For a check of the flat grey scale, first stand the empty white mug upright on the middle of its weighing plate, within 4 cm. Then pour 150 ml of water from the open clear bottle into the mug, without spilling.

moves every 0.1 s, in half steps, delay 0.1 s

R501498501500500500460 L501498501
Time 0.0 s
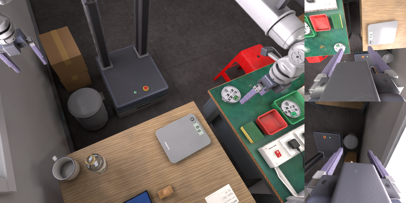C564 R401645350500600500410500457080e411582373 L601645326500600500410500457080e590582348

R507498484496496499460 L493498516
R516498457489492495460 L482498541
R527496432483486492500 L470498568
R534492413479482488500 L462498586
R538490400476480485466 L458498598
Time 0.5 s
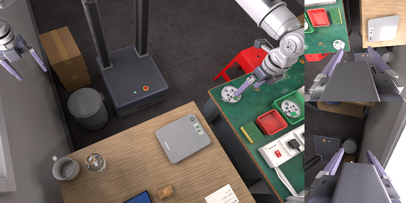C564 R406645340504600492413500450068e411582370 L596645335500600500410500457080e586582356

R541486395474480483500 L454498603
R545482393473480482500 L454498605
R545478393473478482500 L454498605
R543474395474478481500 L454498605
R543472397477478481500 L454498605
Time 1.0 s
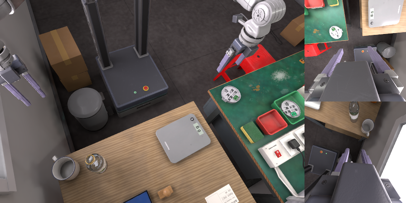C564 R417641313523594473424500435038e411582355 L583645361500600500410500457080e574582382

R543468397478480479500 L454498605
R543466397478480479500 L455498604
R541464403478480479500 L456498600
R538464414481482479500 L459498591
R533468429486486483500 L466498578
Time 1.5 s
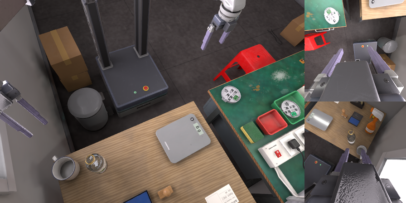C564 R429633287545581463438500422038e408582336 L571645388500600500410500457080e561582408

R526474444488488486500 L474498561
R516482466493492490500 L485498538
hold
L500498503
hold
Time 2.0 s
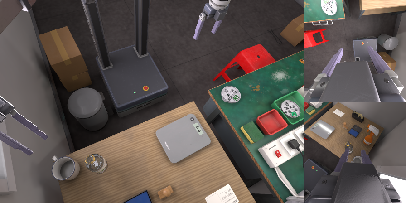C564 R433629276555574462444500417038e406582324 L566645398500600500410500457080e555582421

R501498501
hold
hold
R501498501
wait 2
L500500500
R501504501 L500504500
R501512501e500514500 L501514501e500514500
R501524501e500526500 L501524501e501526501
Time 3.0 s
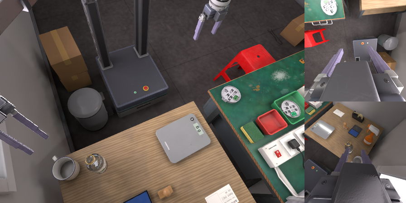C564 R433629277555574462443500418038e406582325 L565645398500600500410500457080e555582421

R501534501e500536500 L501534501e500536500
R500542500e501542499 L501542501e500542500
R500550500e503546497 L501552501e500546500
R501558501e506546494 L500558500e500546500
R501556501e506546497 L500558500e500546500
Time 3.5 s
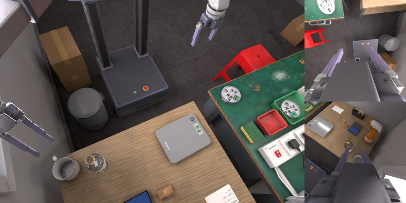C564 R433640277555575462443500418038e406592325 L566656398500600500410500457080e555592421

R501554501e503546497 L501560501e500546500
R500550500e501546499 L501558501e500546500
R501550501e500546500 L501558501e500546500
R500548500e500546500 L500556500e500546500
R501552501e501546499 L500560500e500546500
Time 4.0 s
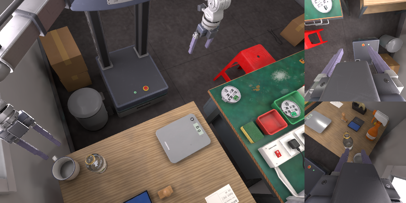C564 R434653277554575463443500417038e407604324 L566668398500600500410500457080e555604421

R500552500e501546499 L500560500e500546500
R501552501e501546499 L501560501e500546500
R501552501e501546499 L501558501e500546500
R501550501e500546500 L501558501e500546500
R500552500e501546499 L501560501e500546500
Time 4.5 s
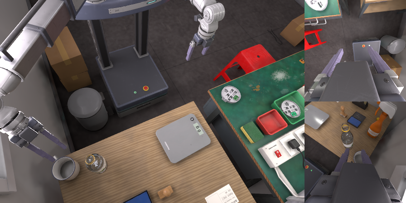C564 R434665277554576463443500418038e407617324 L566681398500600500410500457080e555617421

R500550500e500546500 L500558500e500546500
R500550500e500546500 L500558500e500546500
R501552501e501546499 L500558500e500546500
R501552501e501546499 L501558501e500546500
R501550501e501546499 L501558501e500546500
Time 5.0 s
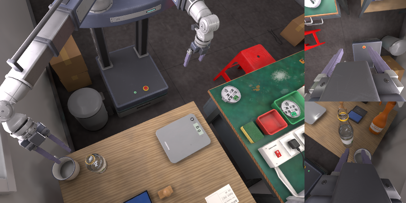C564 R434678277554576463443500418038e407629324 L566693398500600500410500457080e555629421

R500548500e500546500 L501556501e500546500
R500544500e499546501 L500550500e500546500
R501536501e496542504 L500542500e500542500
R501522501e497528503 L500526500e500528500
R500510500e500512500 L501510501e500512500
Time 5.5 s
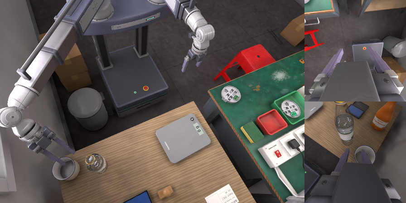C564 R434689277555574462444500417038e406641325 L566705398500600500410500457080e555641421

R500500500
hold
hold
R501500501501500501500
R501510501504500507500
R501522501509500514500
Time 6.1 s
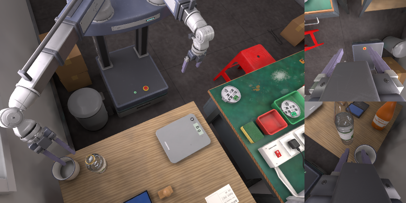C564 R434690277555575463443500418038e406643324 L566706398500600500410500457080e555643421

R501530501514500520500
R501536501517500525500
R501538501520500528500
R500534503520500528500
R500530500520500528500
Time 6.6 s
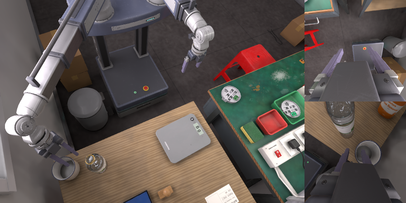C564 R434699277538589474443500418038e414643319 L566706398500600500410500457080e555643421

R500526500522500529500
R501522501522500529500
R500516503520500528500
R500510500519500527500
R500506500516500524474
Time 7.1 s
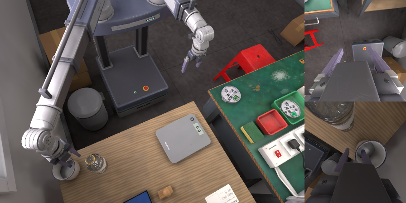C564 R434705277514599491443500417038e427643309 L566706398500600500410500457080e555643421

R501502501514500520500
R501500501510500515500
hold
hold
hold
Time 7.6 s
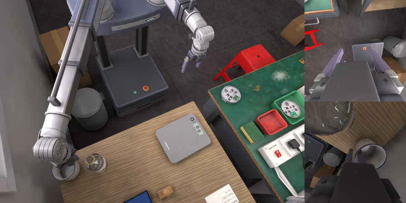C564 R434706277500600499443500418013e435643302 L566706398500600500410500457080e555643421

R501498501500500500488
hold
hold
hold
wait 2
R500494500 L500494500
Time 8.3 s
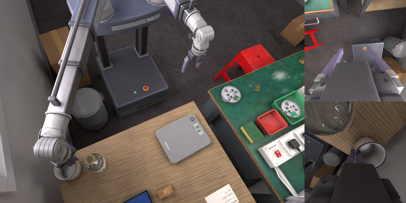C564 R434706277500600499443499418005e435643303 L566706398500600500410500457080e555643421

R500480500e499482499 L500480500e500482500
R501462501e499466499 L500464500e500466500
R501450501e500456500 L501452501e500456500
R501450501e500454500 L501452501e500454500
R500462500e500466500 L501464501e500466500
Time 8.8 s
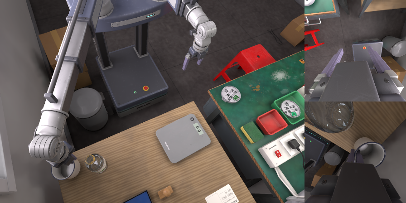C564 R434698277500600500443500418005e435637302 L566698398500600500410500457080e555637421

hold
hold
L499500501
hold
R500496503
hold
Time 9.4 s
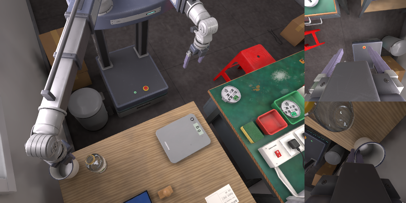C564 R434695277500600500443500418005e435633302 L565695398500600500410500457080e555633421

R507496515 L501498501
R520498536500502500500
R536496563
R545496583500504500500
R553496595500504500500
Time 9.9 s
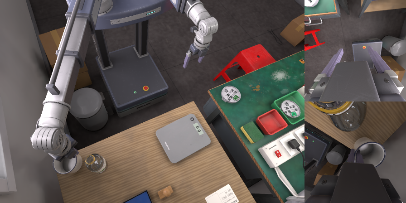C564 R437695284500600500443500418005e438632309 L566695398500600500410500457080e555632421

R560496597500506500500
R567498592500506500500
R578498586500506500500
R588498571500506500500
R599498553500506500500
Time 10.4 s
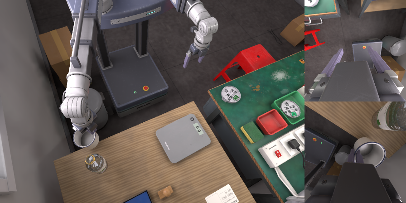C564 R453695308500600499439500421005e451632333 L566695399500600500410500457080e555632421

R607498534500506500500
R613498515501506499500
R616498504501506499500
R614498494500506500500
R614498491500506500500
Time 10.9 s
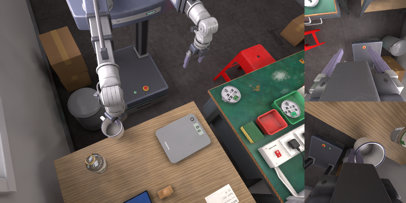C564 R481695316500600500434500424005e474632341 L566695398500600500410500457080e555632421

R614498488499506499500
R614498488499508499500
R614498488500508500500
R614498488500506500500
R613498487500506500500
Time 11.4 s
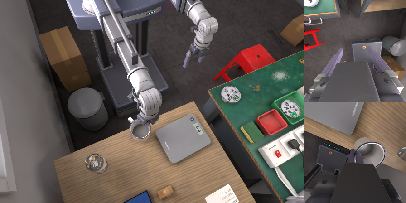C564 R511695314500600500430499429005e500632337 L566695399500600500410500457080e555632421

R613498487499506499500
R614498488500506497500
R610498490501506499500
R602498490500506500500
R586498491
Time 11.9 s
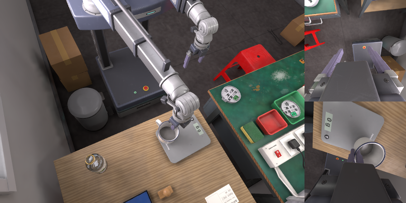C564 R540695312500600500426500433005e526632333 L566695398500600500410500457080e555632421

R568498493499504499500
R542498496
R518498498
hold
hold
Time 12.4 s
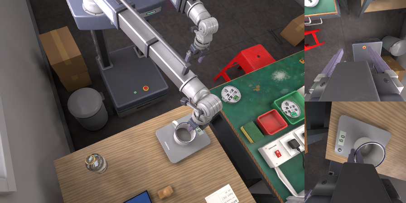C564 R556695310500600499424500435005e540632331 L566695398500600500410500457080e555632421

hold
hold
R497498500
hold
R497498500
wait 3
R500502500 L500502500
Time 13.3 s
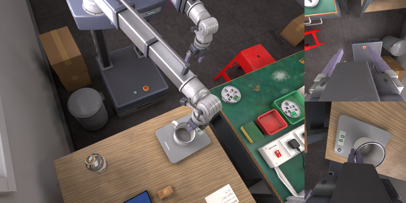C564 R555695310500600500424500435005e540632331 L566695398500600500410500457080e555632421

R500514500e501516499 L500514500e500516500
R499526501e501530499 L500528500e500530500
R499530501e501534499 L499532501e500534500
R499520501e501524499 L499522501e500524500
hold
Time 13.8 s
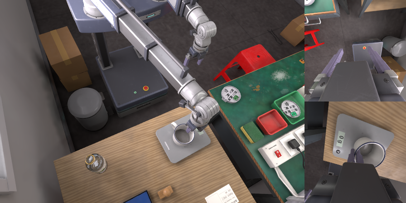C564 R555701310500600499424500435005e540637331 L566701398500600500410500457080e555637421

R500498500
hold
L500498500
hold
R500498500500500500525
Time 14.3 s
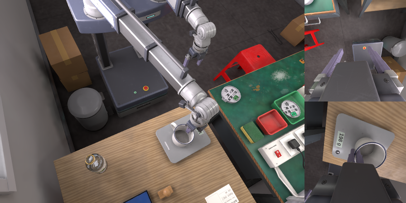C564 R555701310500600499424500435005e540638331 L566701398500600500410500457080e555638421

hold
hold
hold
hold
hold
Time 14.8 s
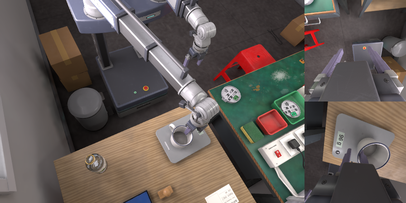C564 R555701310500600499424500435030e540638331 L566701398500600500410500457080e555638421

hold
hold
R499498501494500494500
R499496501486500489500
R499492501478500482500
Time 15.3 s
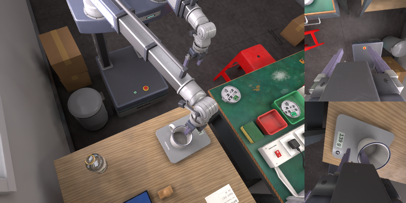C564 R555701310503600497424500435030e539638331 L566701398500600500410500457080e555638421

R500488500474500478500
R499482501471500475500
R499476501470500476500
R499470501470500476500
R500464500470500476500
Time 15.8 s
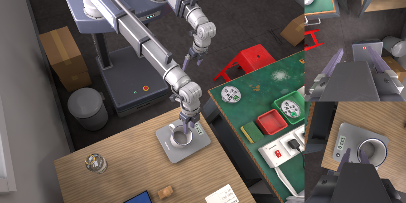C564 R555697310522594474424500435030e527638345 L566701398500600500410500457080e555638421

R496460499468502475500
R489456497470504476540
R460456492473510479540
R429460484478516482540
R403470479484522488540
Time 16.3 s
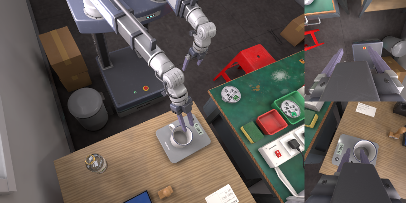C564 R550687309538578450421500439030e514638360 L566701398500600500410500457080e555638421

R395478476489526492540
R391484475490526496540
R388484475491526497534
R388486475491528497500
R386484477491528497500
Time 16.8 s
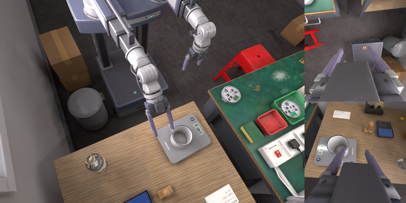C564 R522682302530570435409500458069e493638364 L566701399500600500410500457080e555638421

R386484477491528497500
R386484477491528497500
R388484475490528499500
R386482477490528499500
R388484478492526500500
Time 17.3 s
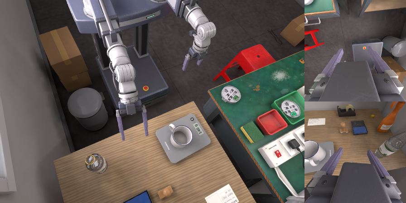C564 R493679295514564425402500481080e477638366 L566701398500600500410500457080e555638421

R388484478492526500500
R395484479492526500500
R405484480492524500500
R425486486493518502500
R443490490496514501500
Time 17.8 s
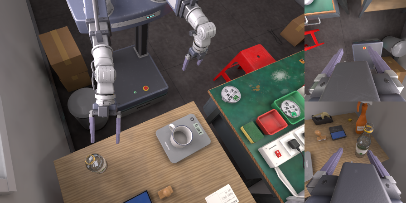C564 R466675289498559419400501503080e463638365 L566701398500600500410500457080e555638421

R469494495
hold
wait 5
R501498501
hold
hold
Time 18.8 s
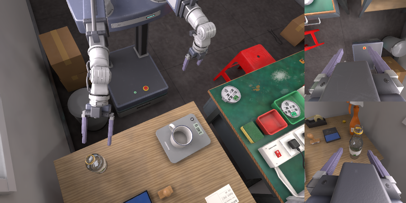C564 R461674288494557418400500507080e460638364 L566701398500600500410500457080e555638421

hold
R500502500 L500502500
R500512500e503516500 L500514500e500516500
R500530500e503532500 L500532500e500532500
R500546500e501544499 L500548500e500544500
R500556500e501548496 L500558500e500548500
R500556500e501546496 L500558500e500546500
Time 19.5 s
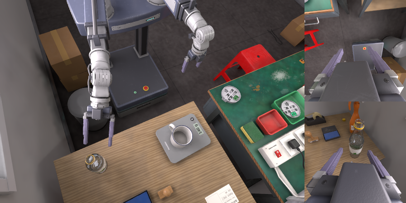C564 R461680288494558419400500507080e460644364 L566707398500600500410500457080e555644421

R500552500497500500500e503546497 L500558500e500546500
R500550500e501546499 L500558500e500546500
R500548500e501546499 L500556500e500546500
R501540501e501546504 L500548500e500546500
R501524501e501534504 L501532501e500534500
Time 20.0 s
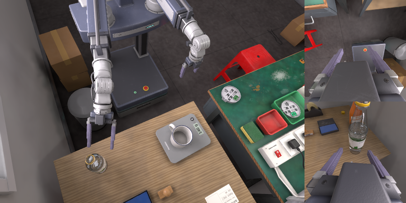C564 R461693288494559419400500507080e460657363 L566719398500600500410500457080e555657421

hold
R500498500
hold
hold
hold
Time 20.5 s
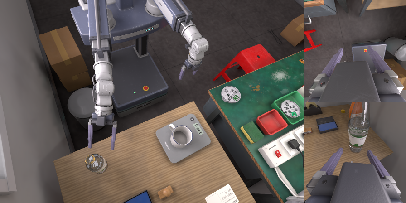C564 R461697288494557418400500507080e460661364 L566723399500600500410500457080e555661421

R498498479
R495498456
R493498444
R492498442
R492498442
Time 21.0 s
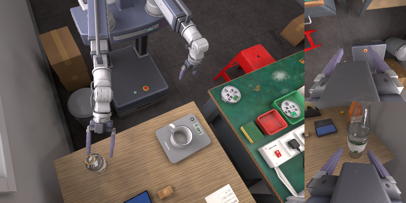C564 R460697279494557418400500507080e460661357 L566723398500600500410500457080e555661421

R493498444500500500494
R495498453
R497498466
R498498482
hold
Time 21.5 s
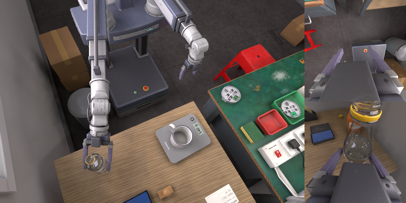C564 R459697267494557418400500507076e459661344 L566723398500600500410500457080e555661421

R500498500500500500494
hold
R501498501500500500494
hold
R501498501500500500494
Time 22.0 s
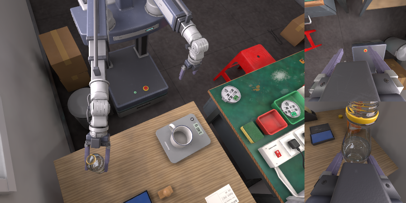C564 R459697267494557418400500508064e459661343 L566723398500600500410500457080e555661421

hold
hold
R501498501500500500494
hold
R501498501500500500494
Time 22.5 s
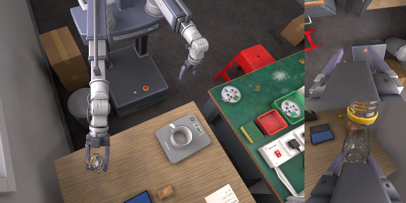C564 R459697267494557418400500508060e459661343 L566723398500600500410500457080e555661421

hold
hold
R501484499492500500504
R504470499484500502500
R511454503477500506500
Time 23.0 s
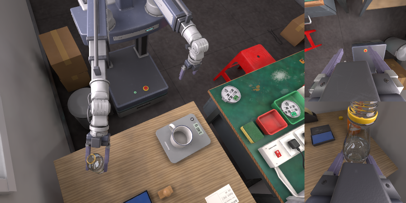C564 R459695267494554416400500508058e460661344 L566724398500600500410500457080e555661421

R523444508473498510500
R550446518476494516500
R577458527483492526500
R594474535492492531500
R598488536499492533500
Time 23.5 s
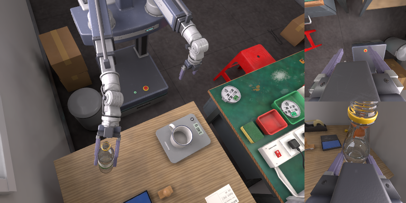C564 R471684271491537408401486504058e468661352 L566724398500600500410500457080e555661421

R600498538505492532500
R601500536508492532500
R601502536508492532500
R598502536508492532500
R597502538509490534500
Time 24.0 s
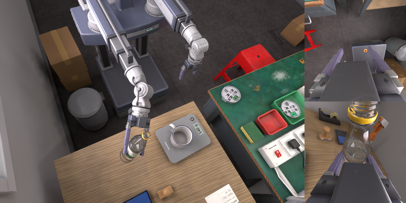C564 R497684281486537408409458497058e492661360 L566724398500600500410500457080e555661421

R594502535509490534500
R580506530512490534500
R558510523513488532500
R534516516516486529500
R513520510517484528500
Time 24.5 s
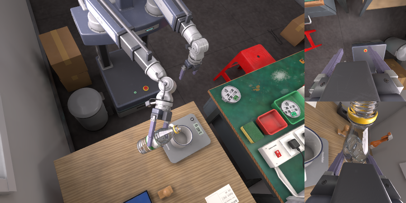C564 R517687289483541410427434484058e512661365 L566724398500600500410500457080e555661421

R500520503517484525500
R493518502515486522500
R492514500513490518500
R493510502509492514500
R497504500504494507500
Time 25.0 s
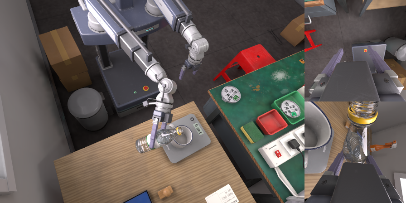C564 R517692290484549414444424467058e512661364 L566724398500600500410500457080e555661421

hold
R499498501500500500500
R500496503
hold
R499498501503498506500
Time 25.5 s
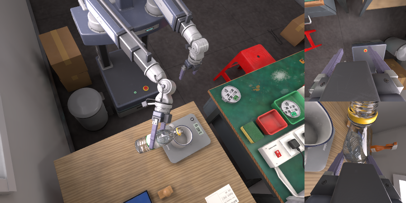C564 R517692290485550415446423465058e511661364 L566724398500600500410500457080e555661421

R497502500506496511500
R494508500510492518500
R493510502515488525500
R490510502515488528500
R490508502513490527500
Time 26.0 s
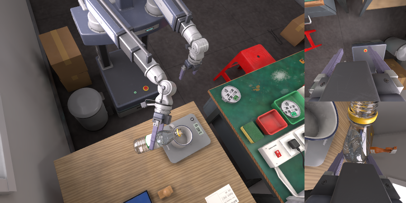C564 R515694290483553417461419456058e511661362 L566724398500600500410500457080e555661421

R489504500512492525500
R492498500507496524500
R492494500505498518500
R494492500502498516500
R496492501502498513500
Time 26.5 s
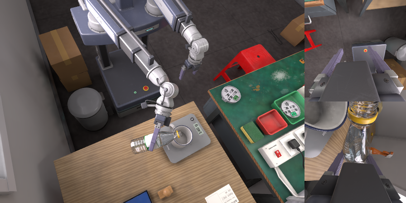C564 R513695289476555420480416449058e513661360 L566724398500600500410500457080e555661421

R497492503500498511500
R496492501502500510500
R497492500500500508500
R499492501500500508500
R499492501502498507500
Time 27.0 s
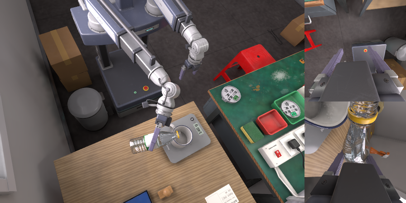C564 R512694289471553420488415449058e515661360 L566724398500600500410500457080e555661421

R499494501500500506500
R497494500500500506500
R499494501500500506500
R499492501500500506500
hold
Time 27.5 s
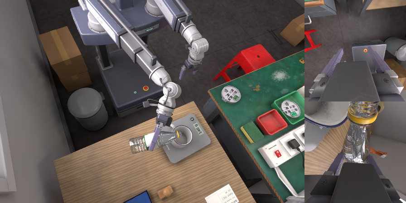C564 R512693289469551420493415448058e516661360 L566724398500600500410500457080e555661421

R499494501500500503500
hold
R499496501500500503500
hold
R500494500500500503500
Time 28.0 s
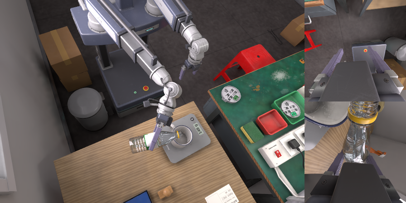C564 R512692289467550420495414448058e517661360 L566724398500600500410500457080e555661421

hold
hold
R499496501500500503500
hold
R499496501
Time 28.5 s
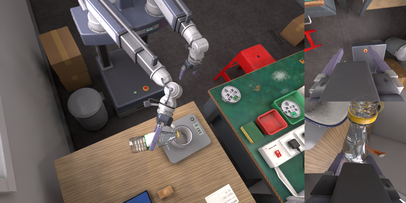C564 R512692289467550420497414448058e517661359 L566724398500600500410500457080e555661421

R499494501500500503500
hold
R499494501500500503500
hold
R500494500500500503500
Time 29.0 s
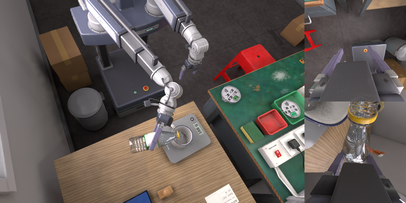C564 R511692289466549420498414449058e518661359 L566724398500600500410500457080e555661421

hold
R500494503500500503500
R500494503500498503500
R499494501500498503500
hold
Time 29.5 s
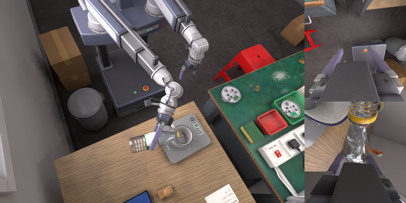C564 R512691289465548419501414449058e518661360 L566724398500600500410500457080e555661421

hold
hold
hold
hold
hold
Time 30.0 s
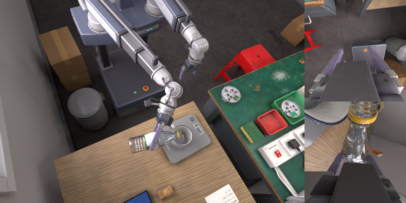C564 R511691289465548419501414449058e518661360 L566724398500600500410500457080e555661421

hold
R501496501500500503500
R501494501
R499492501499500504500
R499492501499500504500
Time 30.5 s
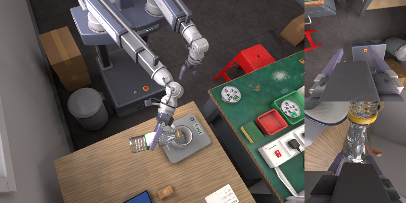C564 R511690289464547419502414449058e518661360 L566724398500600500410500457080e555661421

R499494501501500504500
R500494500501500504500
R500494500500500503500
R500494503500500503500
R500494503500500503500
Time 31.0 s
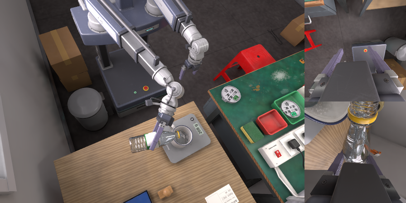C564 R511690289463546419505414449058e519661359 L566724398500600500410500457080e555661421

R499494501500500503500
R500494500500500503500
hold
hold
hold
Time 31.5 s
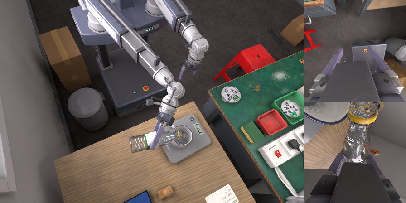C564 R511689289462545419507414449058e520661360 L566724398500600500410500457080e555661421

hold
hold
hold
hold
hold
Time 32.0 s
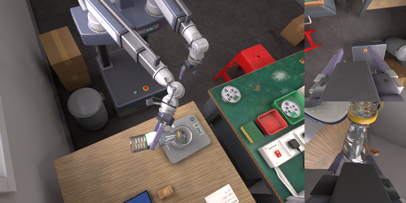C564 R511689289462545419507414449058e520661360 L566724398500600500410500457080e555661421

hold
hold
hold
hold
hold
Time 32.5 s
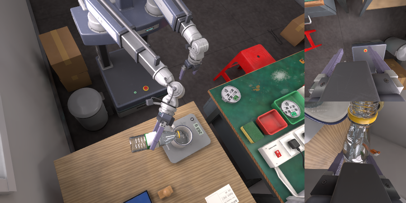C564 R511689289462545419507414449058e520661360 L566724398500600500410500457080e555661421

hold
hold
hold
hold
hold
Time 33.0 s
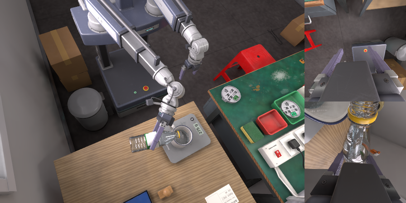C564 R511689289462545419507414449058e520661360 L566724398500600500410500457080e555661421

hold
hold
hold
hold
hold
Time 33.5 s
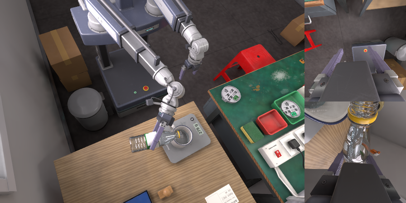C564 R511689289462545419507414449058e520661360 L566724398500600500410500457080e555661421

R499504501501500493500
R501512501501500484500
R501518501501502476500
R506522503501502470500
R507520501499502466500
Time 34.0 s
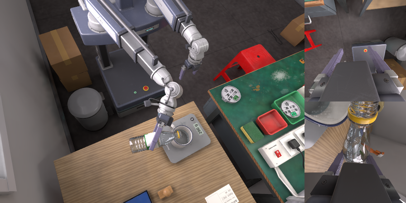C564 R512692289467550420496414449058e518661360 L566724398500600500410500457080e555661421

R510516501498502465500
R511508503494504466500
R511500503492506468500
R511492503488510466500
R510486501487510471500
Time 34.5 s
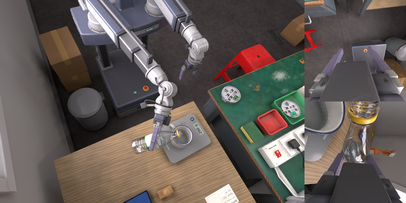C564 R515695290481555419468418453058e512661361 L566724398500600500410500457080e555661421

R507486501490508482500
hold
R500496500499500499500
hold
hold
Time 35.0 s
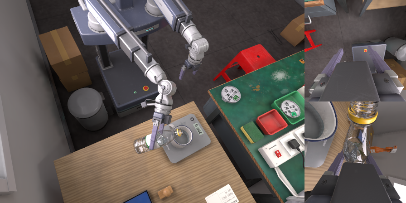C564 R516694290484552416456420459058e511661362 L566724398500600500410500457080e555661421

hold
hold
R503492500494506492500
R507486501490510482500
R509480503485514475500
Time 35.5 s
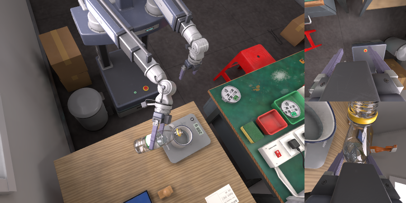C564 R516693289484551416451421462058e511661363 L566724398500600500410500457080e555661421

R509476503483516475500
R507474501481516473500
R503472497480516472500
R487474493481516471500
R467478488482514469500
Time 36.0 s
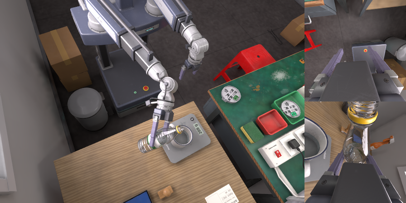C564 R518687289483542411429432481058e513661365 L566724398500600500410500457080e555661421

R440484478487512468500
R419488472488510466500
R405492466491510466500
R400492465491510466500
R399492464492510468500
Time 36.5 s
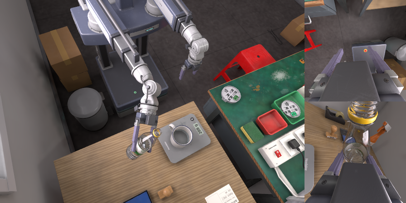C564 R500685282486538408411456495058e498661362 L566724398500600500410500457080e555661421

R396492464492508468500
R398494465492508468500
R399496466495508468500
R402506466499508469500
R406516468505508469500
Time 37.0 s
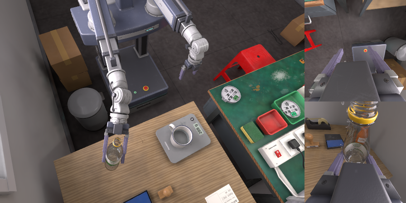C564 R473684272491537407401484504058e475661355 L566724398500600500410500457080e555661421

R427532474515508476500
R453544485521506484500
R477544495522502491500
R490536502521500495500
R497526503516500498500
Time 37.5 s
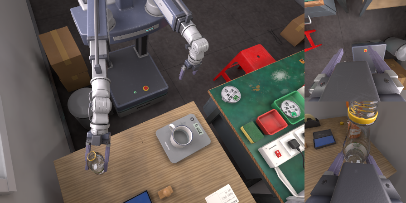C564 R459693267494552415400500507058e460661346 L566724398500600500410500457080e555661421

R500518503510502498522
R500508503
R500502503501500499500
hold
hold
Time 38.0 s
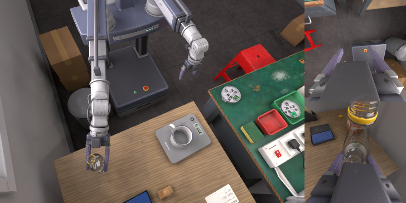C564 R459697267494557418400500508061e460661343 L566723398500600500410500457080e555661421

hold
hold
hold
hold
hold
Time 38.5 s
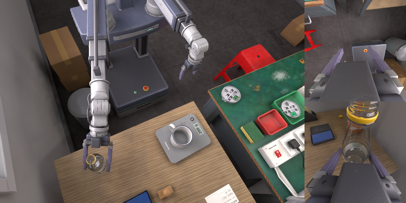C564 R459697267494557418400500508080e459661343 L566723398500600500410500457080e555661421

R502498524
R505498549
R508498572
R508498580
R509500583
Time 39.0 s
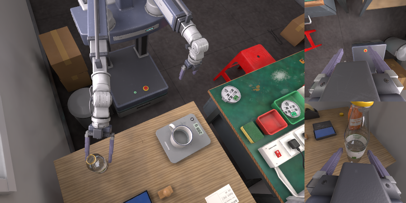C564 R460697278494557418400500508080e460661352 L566723399500600500410500457080e555661421

R508500580
R507500573
R507498562
R505498535
R502500513
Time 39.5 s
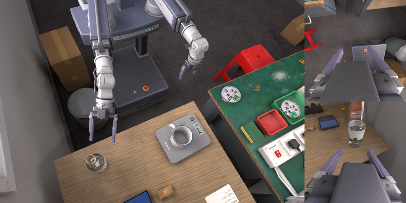C564 R461697296494557418400500508080e460661371 L566723399500600500410500457080e555661421

hold
hold
hold
hold
hold
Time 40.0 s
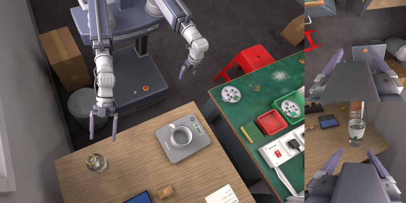C564 R461697297494557418400500508080e460661373 L566723399500600500410500457080e555661421

hold
hold
hold
hold
hold
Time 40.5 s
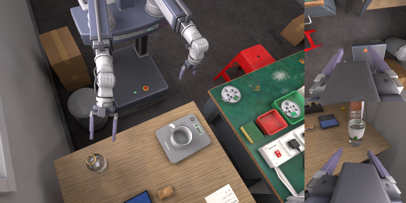C564 R461697297494557418400500508080e460661373 L566723399500600500410500457080e555661421

hold
hold
hold
hold
hold
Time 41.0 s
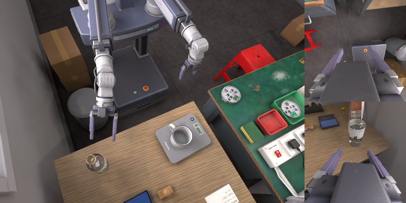C564 R461697297494557418400500508080e460661373 L566723399500600500410500457080e555661421

hold
hold
hold
hold
hold
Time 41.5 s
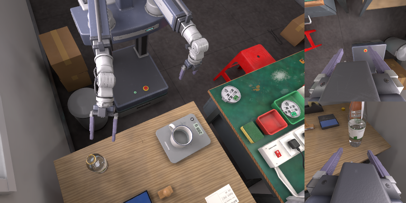C564 R461697297494557418400500508080e460661373 L566723399500600500410500457080e555661421

done
